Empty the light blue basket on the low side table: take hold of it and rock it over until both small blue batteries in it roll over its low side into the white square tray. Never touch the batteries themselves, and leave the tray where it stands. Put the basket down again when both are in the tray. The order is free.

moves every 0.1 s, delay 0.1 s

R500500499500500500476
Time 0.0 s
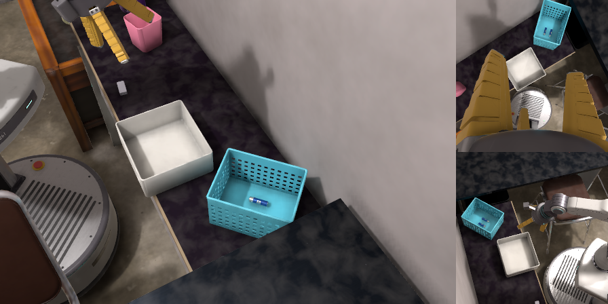C552 R449628420537593497519490402101e361564426

R502502497
R505506494499500499500
R510514488499500497500
R516523482498499496500
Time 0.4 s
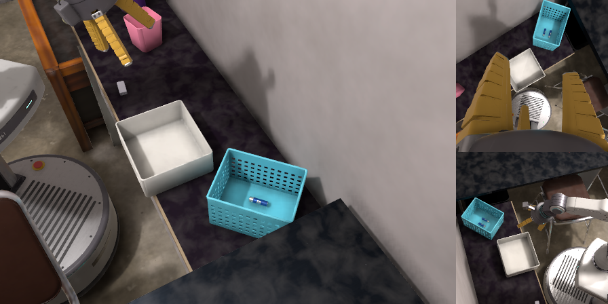C552 R450630419538593497519489402089e361564426

R521530476497498495500
R525534471496498494500
R527536469495498493500
R527536469495498492500
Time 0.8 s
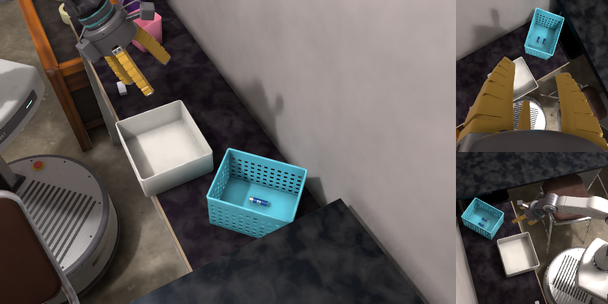C552 R460643408545589493520482404077e369568423

R527536468494497492500
R527535468493497492500
R527535468492496492500
R527535468492496492500
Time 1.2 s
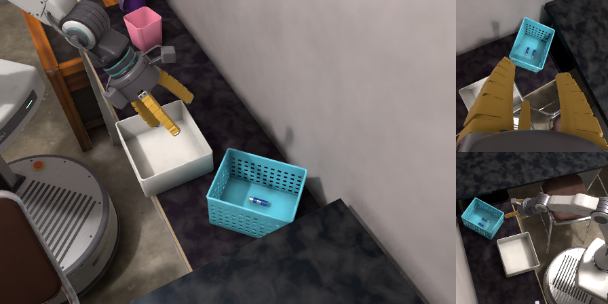C552 R472659395554583487522471407077e381575417

R527536468491495492500
R527536468489495492500
R527535469488494491500
R526535471486493491500
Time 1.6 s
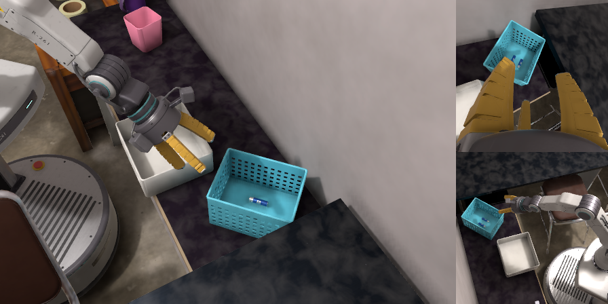C552 R484675382564574480525455414077e393587410

R522532475486493491500
R517526481486493491500
R512518488487494493500
R507511494491495495500
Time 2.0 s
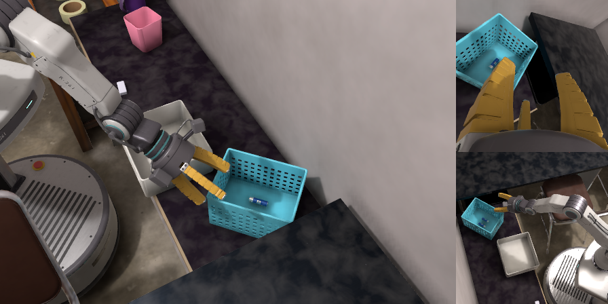C552 R493688373575561474527436428077e403602404

R503505497495498497500
hold
hold
R499500500500500500500
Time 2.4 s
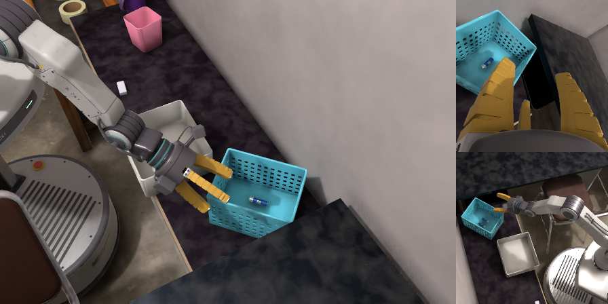C552 R494691372578556472526430433077e405607403

R502506499
R505513497
R508520496
R510525495
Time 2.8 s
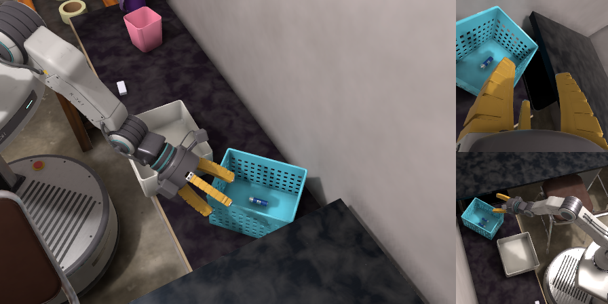C552 R496694371578556472527430433077e406609402

R511528494
R511527494
R510524495
R508521497500500499460
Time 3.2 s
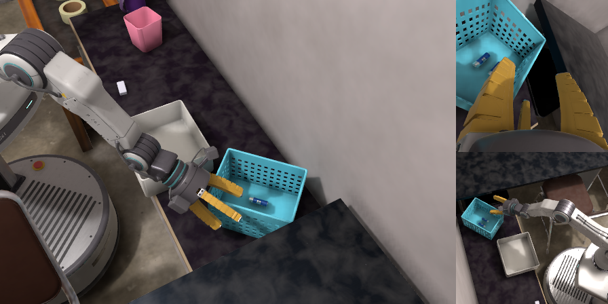C552 R501706369578556472527430433077e411622401

R505515498500500500460
R503509499500500500460
R502503501
R501500504500499500500
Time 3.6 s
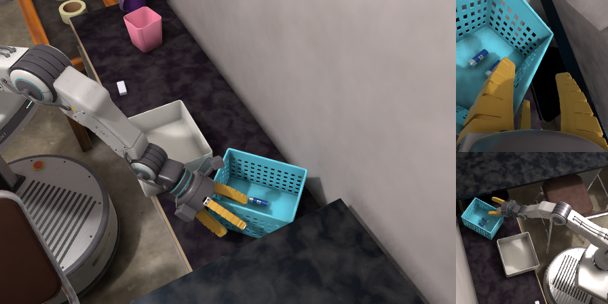C552 R503713368578556472526430433077e412630400

R502499507500499500460
R503499509500499500460
R503499510500498500460
R503500510500498500460
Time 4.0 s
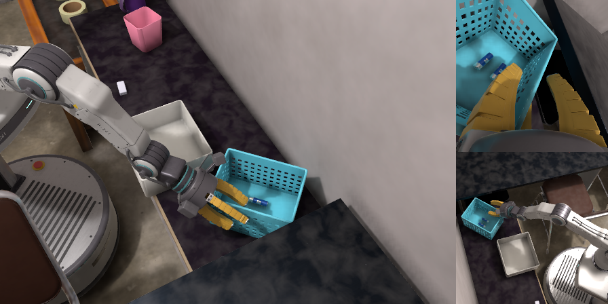C552 R505712371578556474528430434048e413630401

R502500508500499499460
R501500506501499499465
R499499504
R497499502500500500500
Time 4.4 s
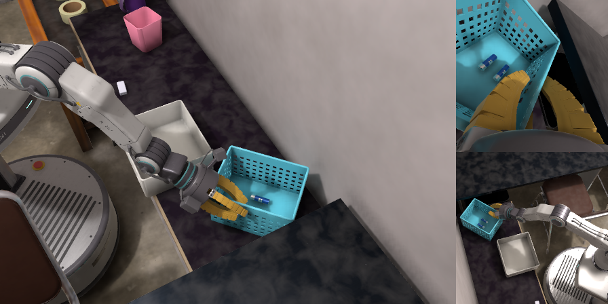C552 R506713374579556475528430434013e413630403

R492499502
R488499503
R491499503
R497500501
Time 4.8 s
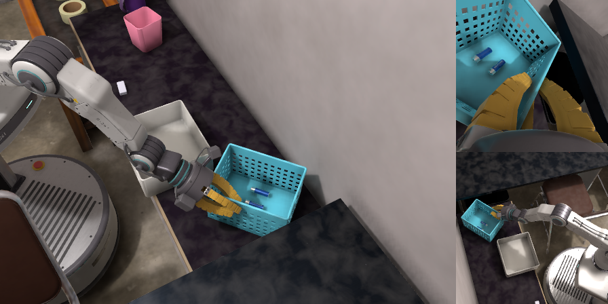C552 R502712376579556475528430434006e413628403

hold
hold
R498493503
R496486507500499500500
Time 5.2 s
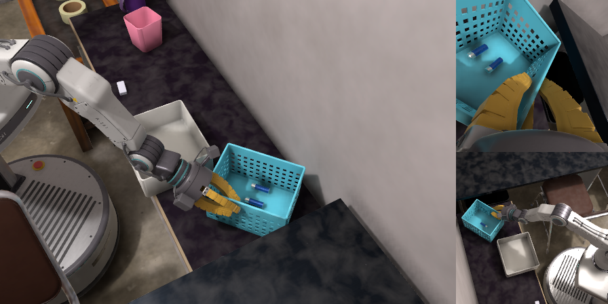C552 R502712376579556475528430434006e413627403

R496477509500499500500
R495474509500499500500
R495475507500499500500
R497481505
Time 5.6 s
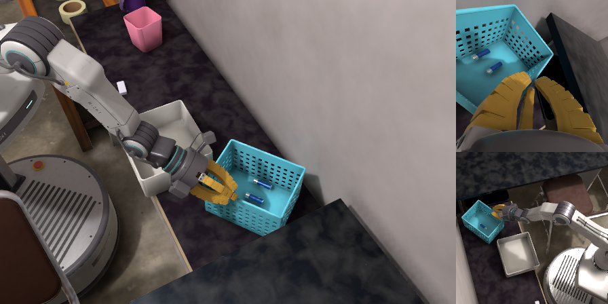C552 R500703380580556477529430435010e411619405

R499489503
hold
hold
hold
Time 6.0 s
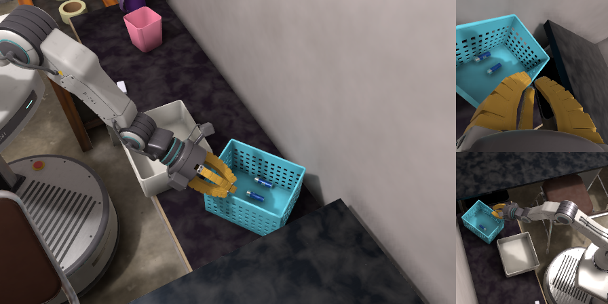C552 R500699381580556477530430435010e410614406

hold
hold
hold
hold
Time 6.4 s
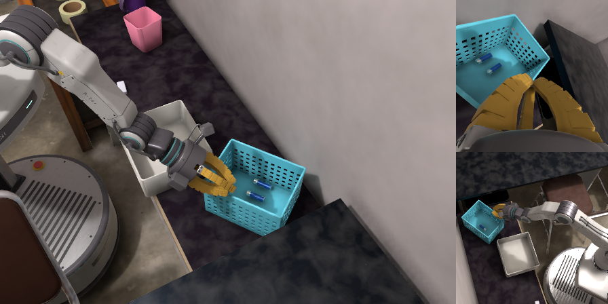C552 R500699381580556477530430435002e410614406

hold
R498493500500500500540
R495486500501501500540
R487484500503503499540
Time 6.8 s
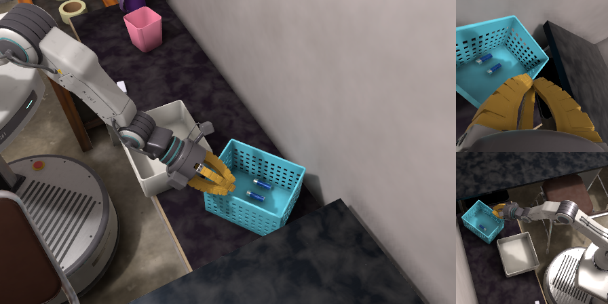C552 R499697381580556477530430435001e409613407

R480486500505504499540
R481491500504504499540
R487496500503503499540
R494500500502501500540
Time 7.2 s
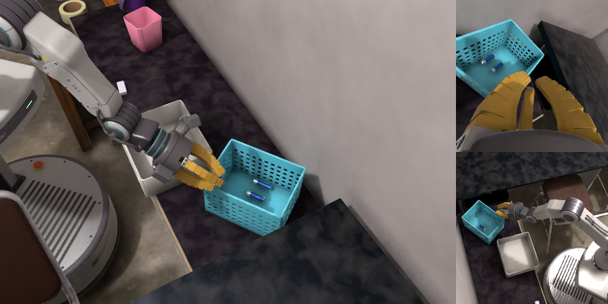C552 R492692381579556476525434429018e406605407

R498500499500500500540
R499500499500500500540
R499500499500500500537
hold
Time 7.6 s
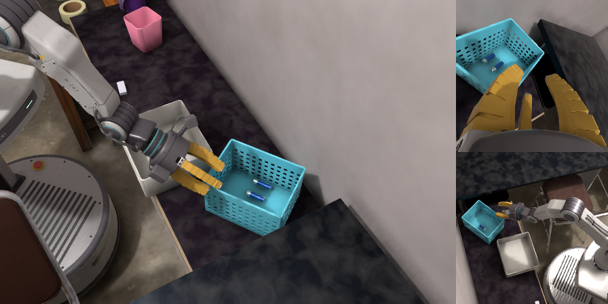C552 R491692381579556476525435428052e405604407

hold
hold
hold
hold
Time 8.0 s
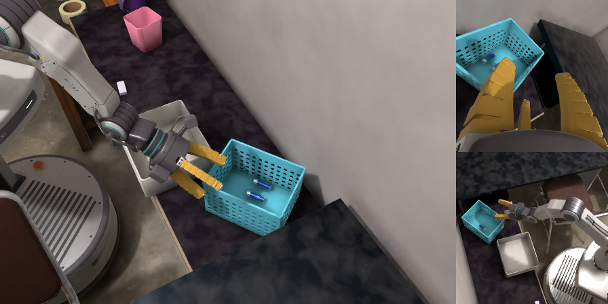C552 R491692381579556476525434429077e405604407

R502505498
R505512497
R507519495
R509523494500501500500
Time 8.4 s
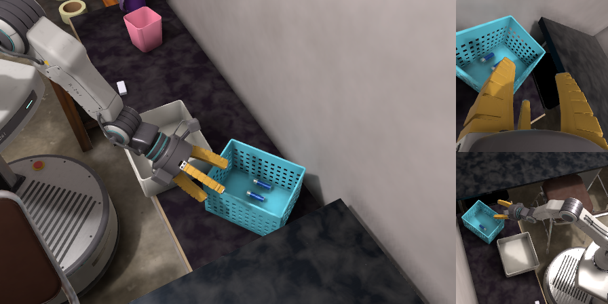C552 R493696380579556476525434429077e406607406

R509525494
R509525495
R508523495
R507519496500500500460
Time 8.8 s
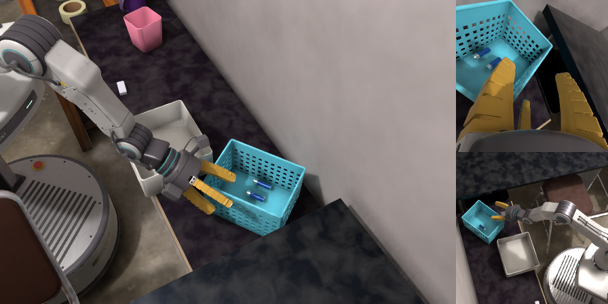C552 R497707378579556476524435428077e410617405

R505513497500500500460
R503507498500500499460
R501503499500500499460
R500500500500500500460
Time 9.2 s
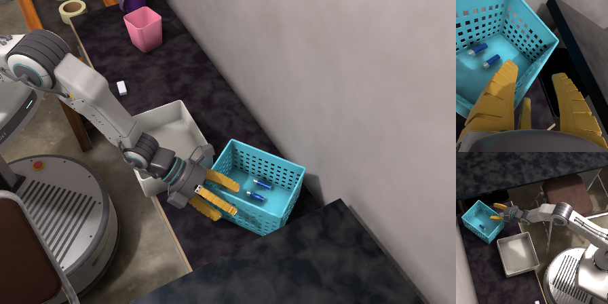C552 R499712377579556475524434428064e412624404

R500499502499499501460
R501499503499499500460
R501499503499499500460
R501500503499499500466
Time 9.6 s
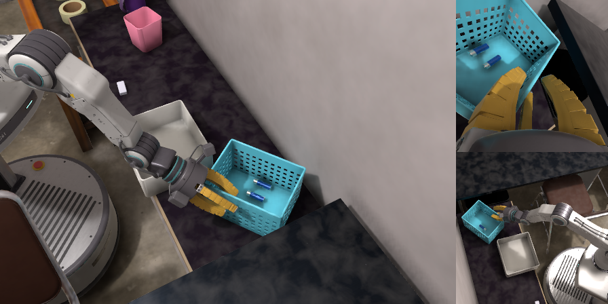C552 R499712378579556476525434429030e412625404

R501500502499499500500
R500500501
hold
hold
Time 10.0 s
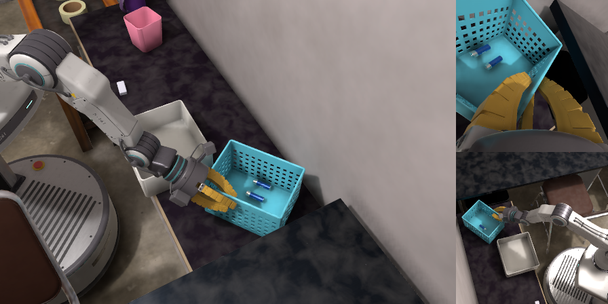C552 R500712379580556476526433430008e413625405

hold
R500493500
R500486500
R500477500
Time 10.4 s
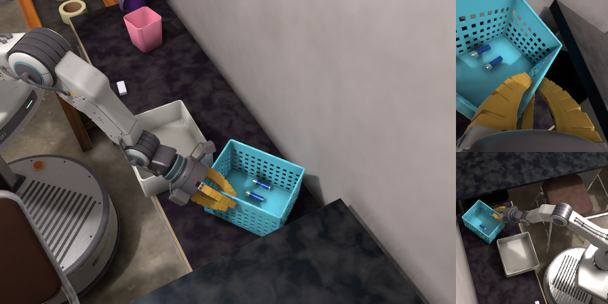C552 R500710379579556476526433431006e412624405

R500473500500500500500
R500474501
R500479501
R500488501
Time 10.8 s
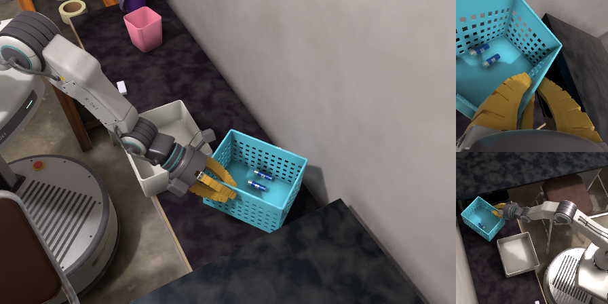C552 R500700379579556476527433431006e410616405

hold
hold
hold
hold
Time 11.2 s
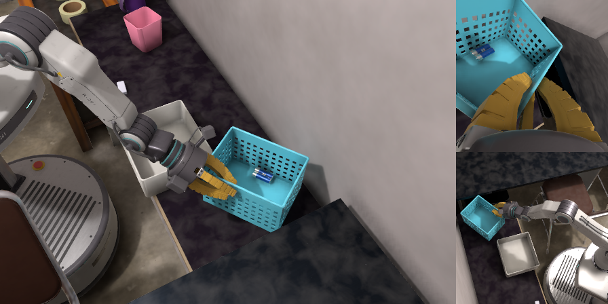C552 R500698379579556476527433431006e409614406

hold
R500499501
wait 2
R500493501499499500500
R500484501497498501500
R500471502495495502500
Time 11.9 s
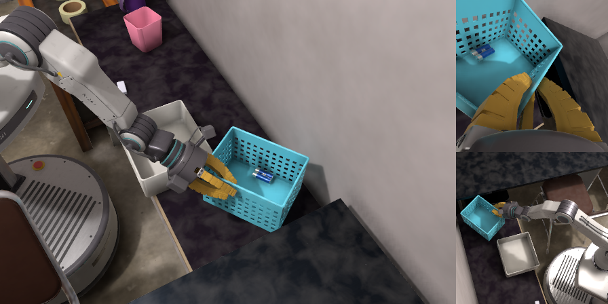C552 R500697379579556476527432432006e409613406

R500460504492493504500
R499451506489490505500
R496447508487488506500
R493450510485486507500
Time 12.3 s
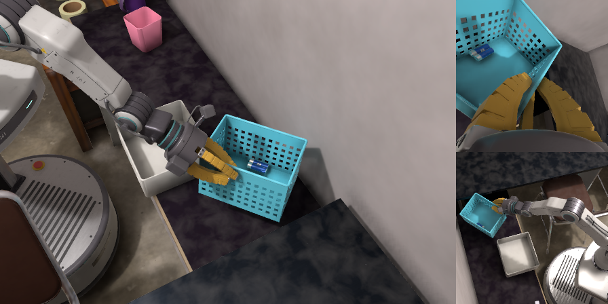C552 R500681380578558477538427444006e404602408

R492456512484485507500
R491465513483484507500
R490471514483483507500
R489478515483483506500
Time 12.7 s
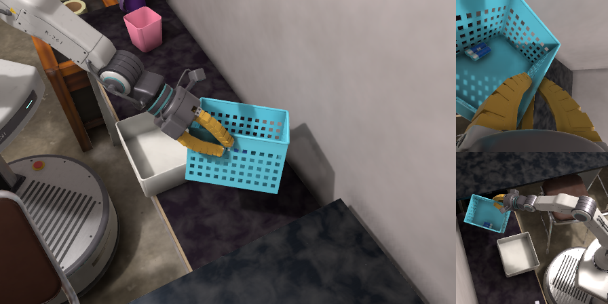C552 R496662385576561479556422474006e396589412

R488484516483482506500
R487489516482482506500
R486491517482482505500
R486494517483482505500
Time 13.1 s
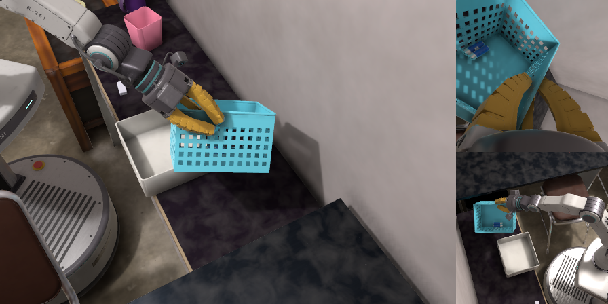C552 R491655391575564482566426512006e390582415

R486497518483482505500
R485499519483482504500
R484501519483482503500
R483503519482481503500
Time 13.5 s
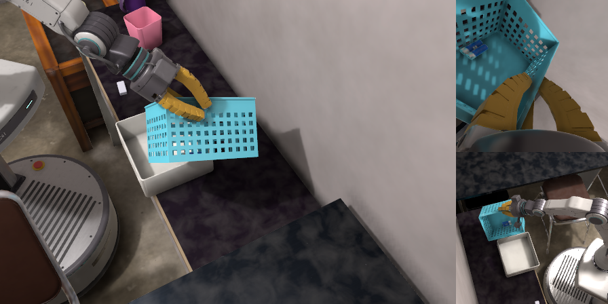C552 R485653399575565485562439549006e384577418

R483505519482481503500
R483507520483482502500
R483509521483482499500
R485510518484485494500
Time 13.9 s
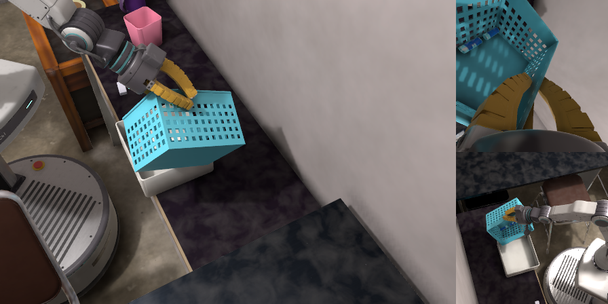C552 R478655408576564489546458578006e380574421

R487510515487488490500
R490509513490491489500
R493508510492494491500
R495505506495496494500
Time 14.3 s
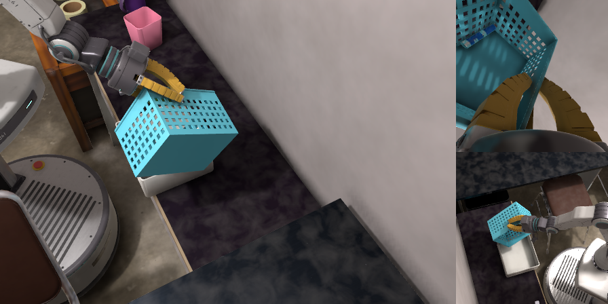C552 R472660415585552491526473593006e381574424

R497502503497498496500
R498501501498499498500
hold
hold
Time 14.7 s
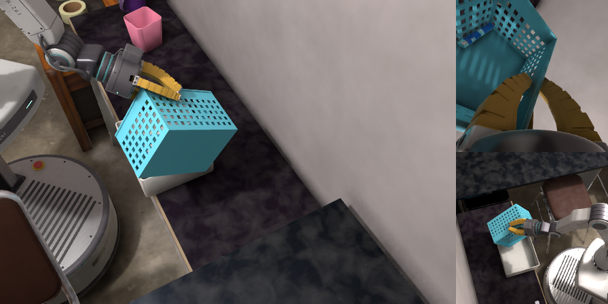C552 R470661417589546492520476595006e383576424

hold
hold
hold
R500499497
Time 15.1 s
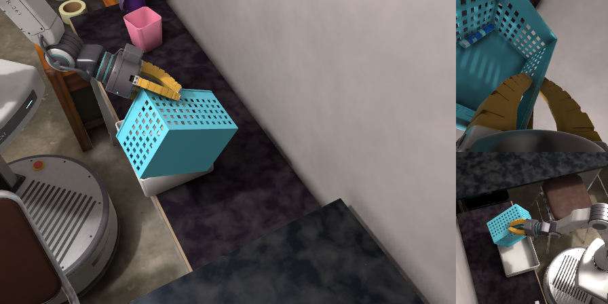C552 R470662417589546493520476595006e383576424

hold
hold
hold
R499501501498499499500
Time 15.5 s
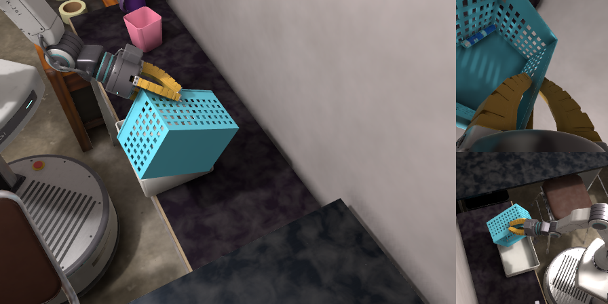C552 R470661417589546492520476595006e383576424

R498502503497498497500
R497504507495496495500
R496505511493495494500
R495506513493494493500
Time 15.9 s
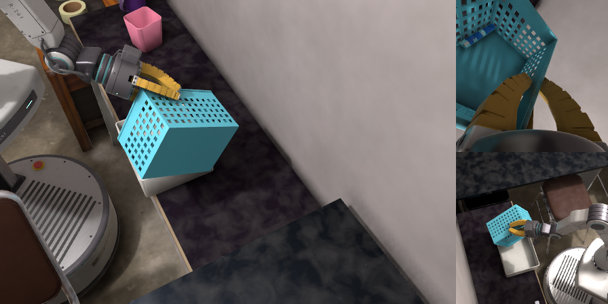C552 R470662418591542493516480597006e385577424

R495506514493494492500
R493507514492494491500
R491506513492495491500
R490506513492495491500
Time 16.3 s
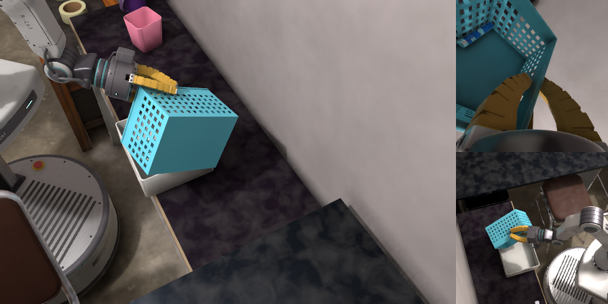C552 R467665424595531497506490599006e392583426

R490507513492495492500
R491508512492495492500
R492507511492496493500
R493506509494497495500
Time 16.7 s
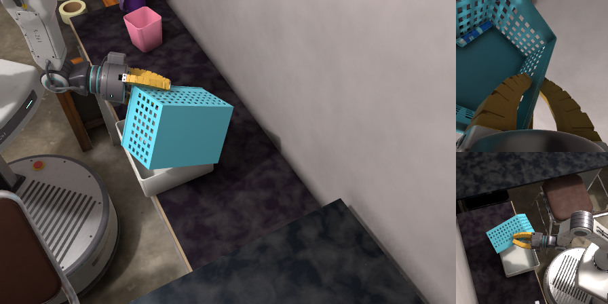C552 R463669430598519501498502600005e399591429

R496504506496498496500
hold
hold
R499499499
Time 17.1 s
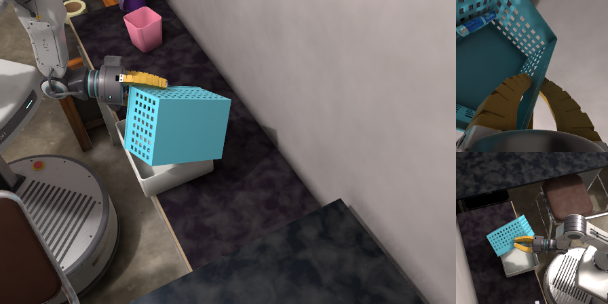C552 R461671433599513504495509600005e403596431

hold
hold
hold
hold
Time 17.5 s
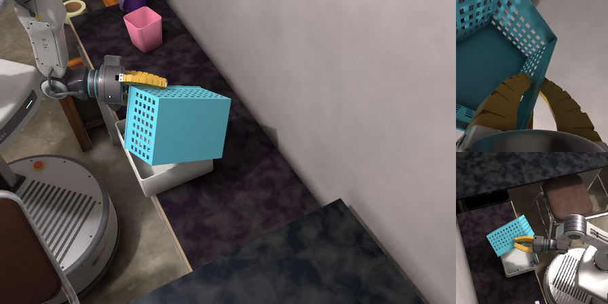C552 R461671433599513504495509600005e403596431

hold
hold
hold
hold
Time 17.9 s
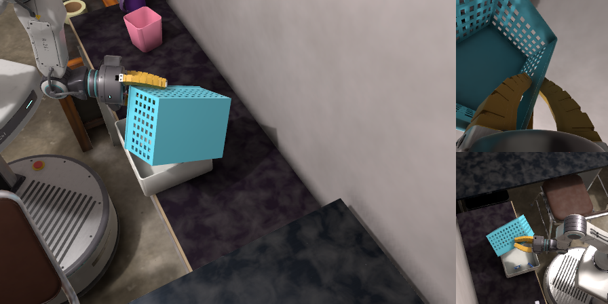C552 R461671433599514504495509600005e403596431

hold
hold
hold
hold
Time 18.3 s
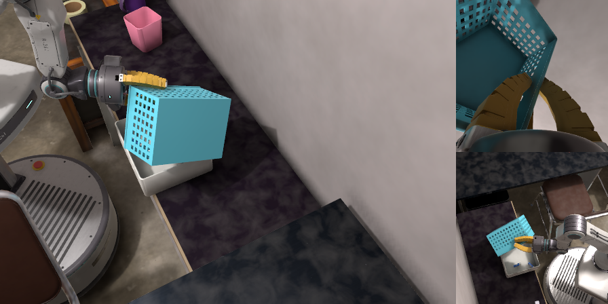C552 R461671433599514504495509600005e403596431

hold
hold
R501497496503501500500
R503493491507503501500
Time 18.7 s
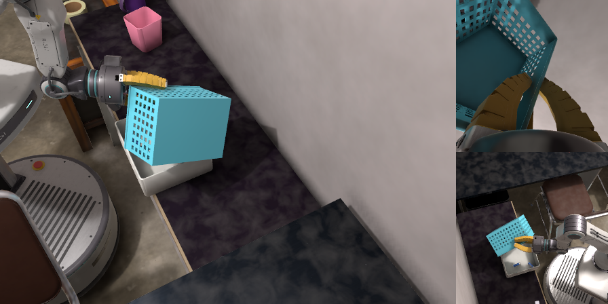C552 R461671433599514504495509600005e403596431

R505486485513505503500
R507481479518507504500
R511478473523510504500
R514478471526511505500
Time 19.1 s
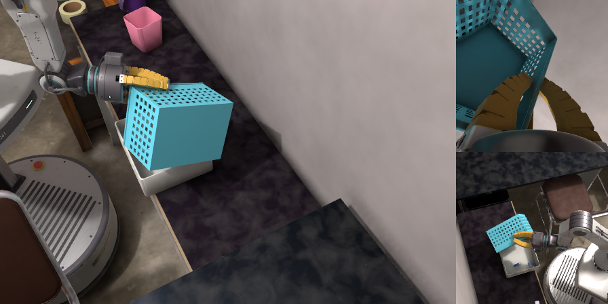C552 R463665428599517499503490599005e398589428

R516479471527512504500
R518482471527512504500
R520484471527512503500
R520486472527513502500
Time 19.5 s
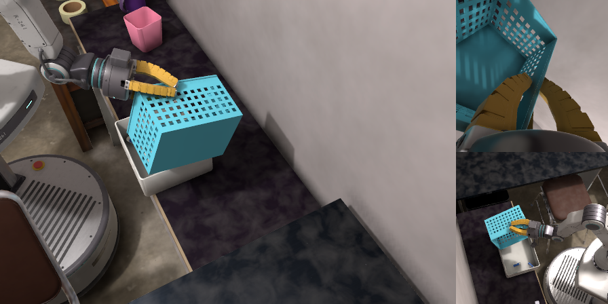C552 R471657416596526491521452585005e388579423

R520488473527513502500
R521490474527513502500
R521493473527514501500
R521496474527514501500
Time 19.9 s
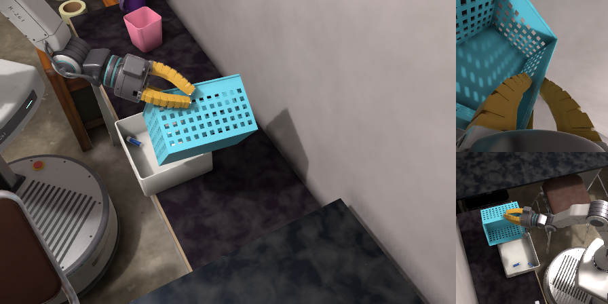C552 R480651405593534485536423553005e385577420

R520500475527515500500
R520505476527515500500
R519513476526515500500
R519520477526516499500
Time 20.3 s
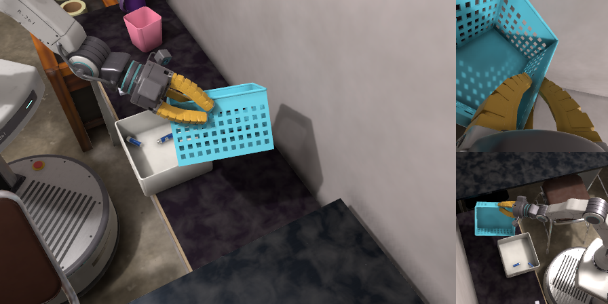C552 R490652394589542480544411509005e388581416

R517531479525515499500
R514540481523515499500
R511548484520513499500
R508552487517511499500
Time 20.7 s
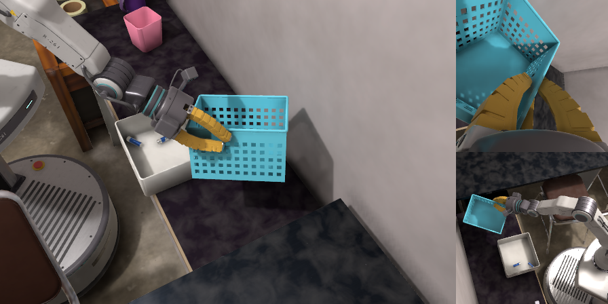C552 R497665385584549478540415465005e397591411

R505555491514509499500
R502555493512508499500
R499553495510507499500
R498548497508506500500
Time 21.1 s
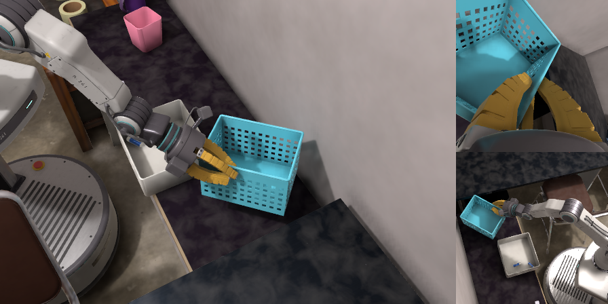C552 R500689380581553477532425442005e407608407

R498539499506504500500
R498529500504503500500
R498520500
R499514500
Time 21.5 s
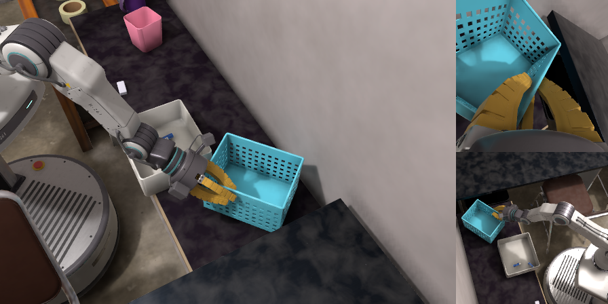C552 R500707380580556477528431433005e412621405

R499509501
R499505501
R500501500501500499500
hold
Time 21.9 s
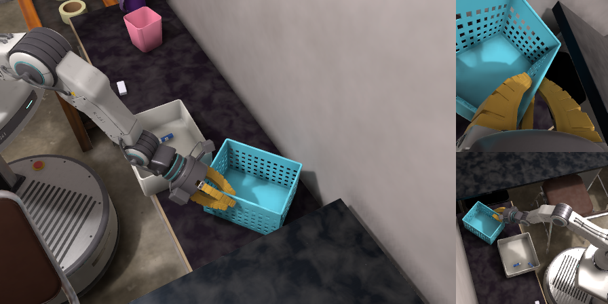C552 R499712380580556476528431433006e413624405

hold
R499500501500500500535
hold
hold
R500500500
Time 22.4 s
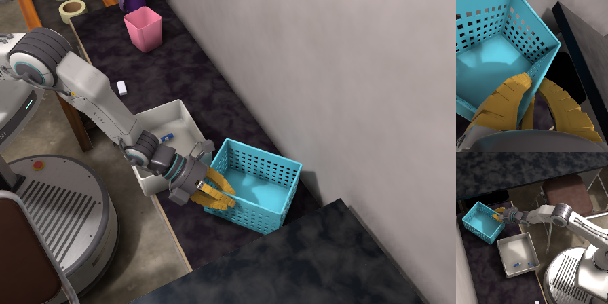C552 R499712380580555476528432433006e413624405

hold
hold
hold
hold
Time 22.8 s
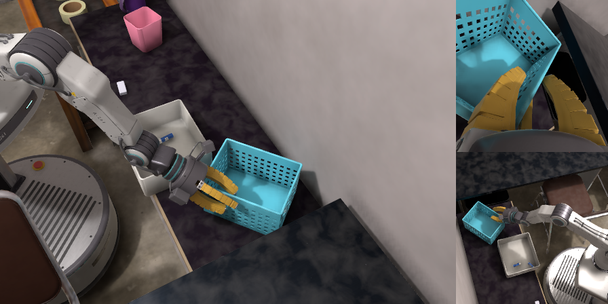C552 R499712380580555477528432432040e413625405

hold
hold
R498497500500500500534
R496492500
R492484500500500500540
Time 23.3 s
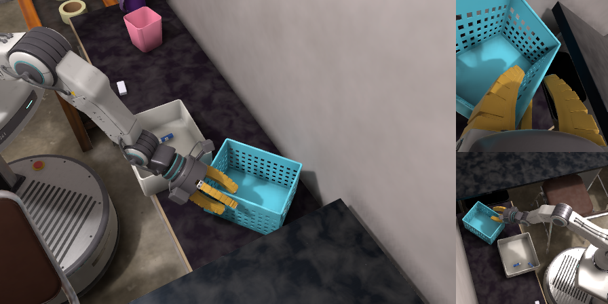C552 R499711380580555477528432432042e413624405

R487474501500500500540
R483465504500500500540
R480460506500500500540
R479458508501500500535
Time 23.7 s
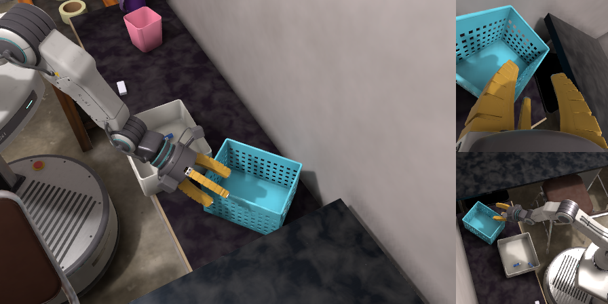C552 R493699381580555476527431433070e409613406

R479459509
R483466508500499501500
R488476505
R494487503
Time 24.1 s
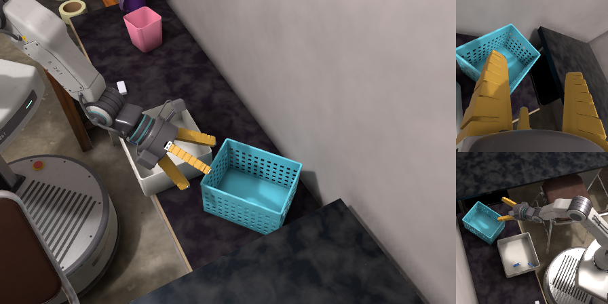C552 R485683385580556477528432433101e400596409

R498495501
hold
hold
hold
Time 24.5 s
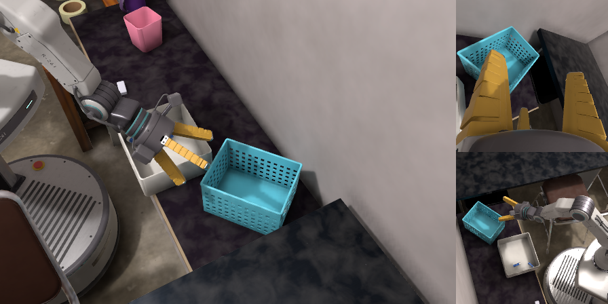C552 R484680385580556477528432433101e398592410

hold
hold
hold
hold
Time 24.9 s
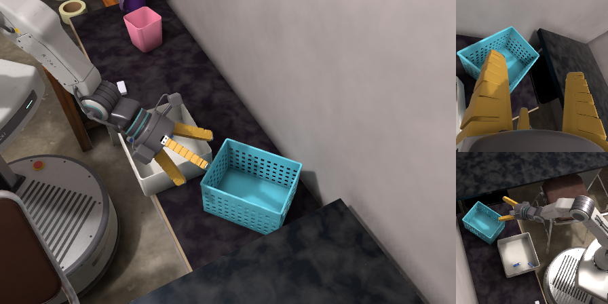C552 R484680385580556477528432432101e398592410

hold
hold
hold
hold
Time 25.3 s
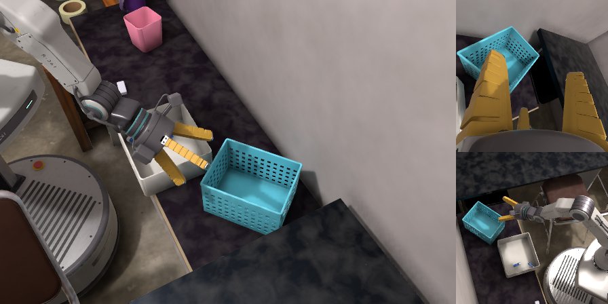C552 R484680385580556477528432432101e398592410

done
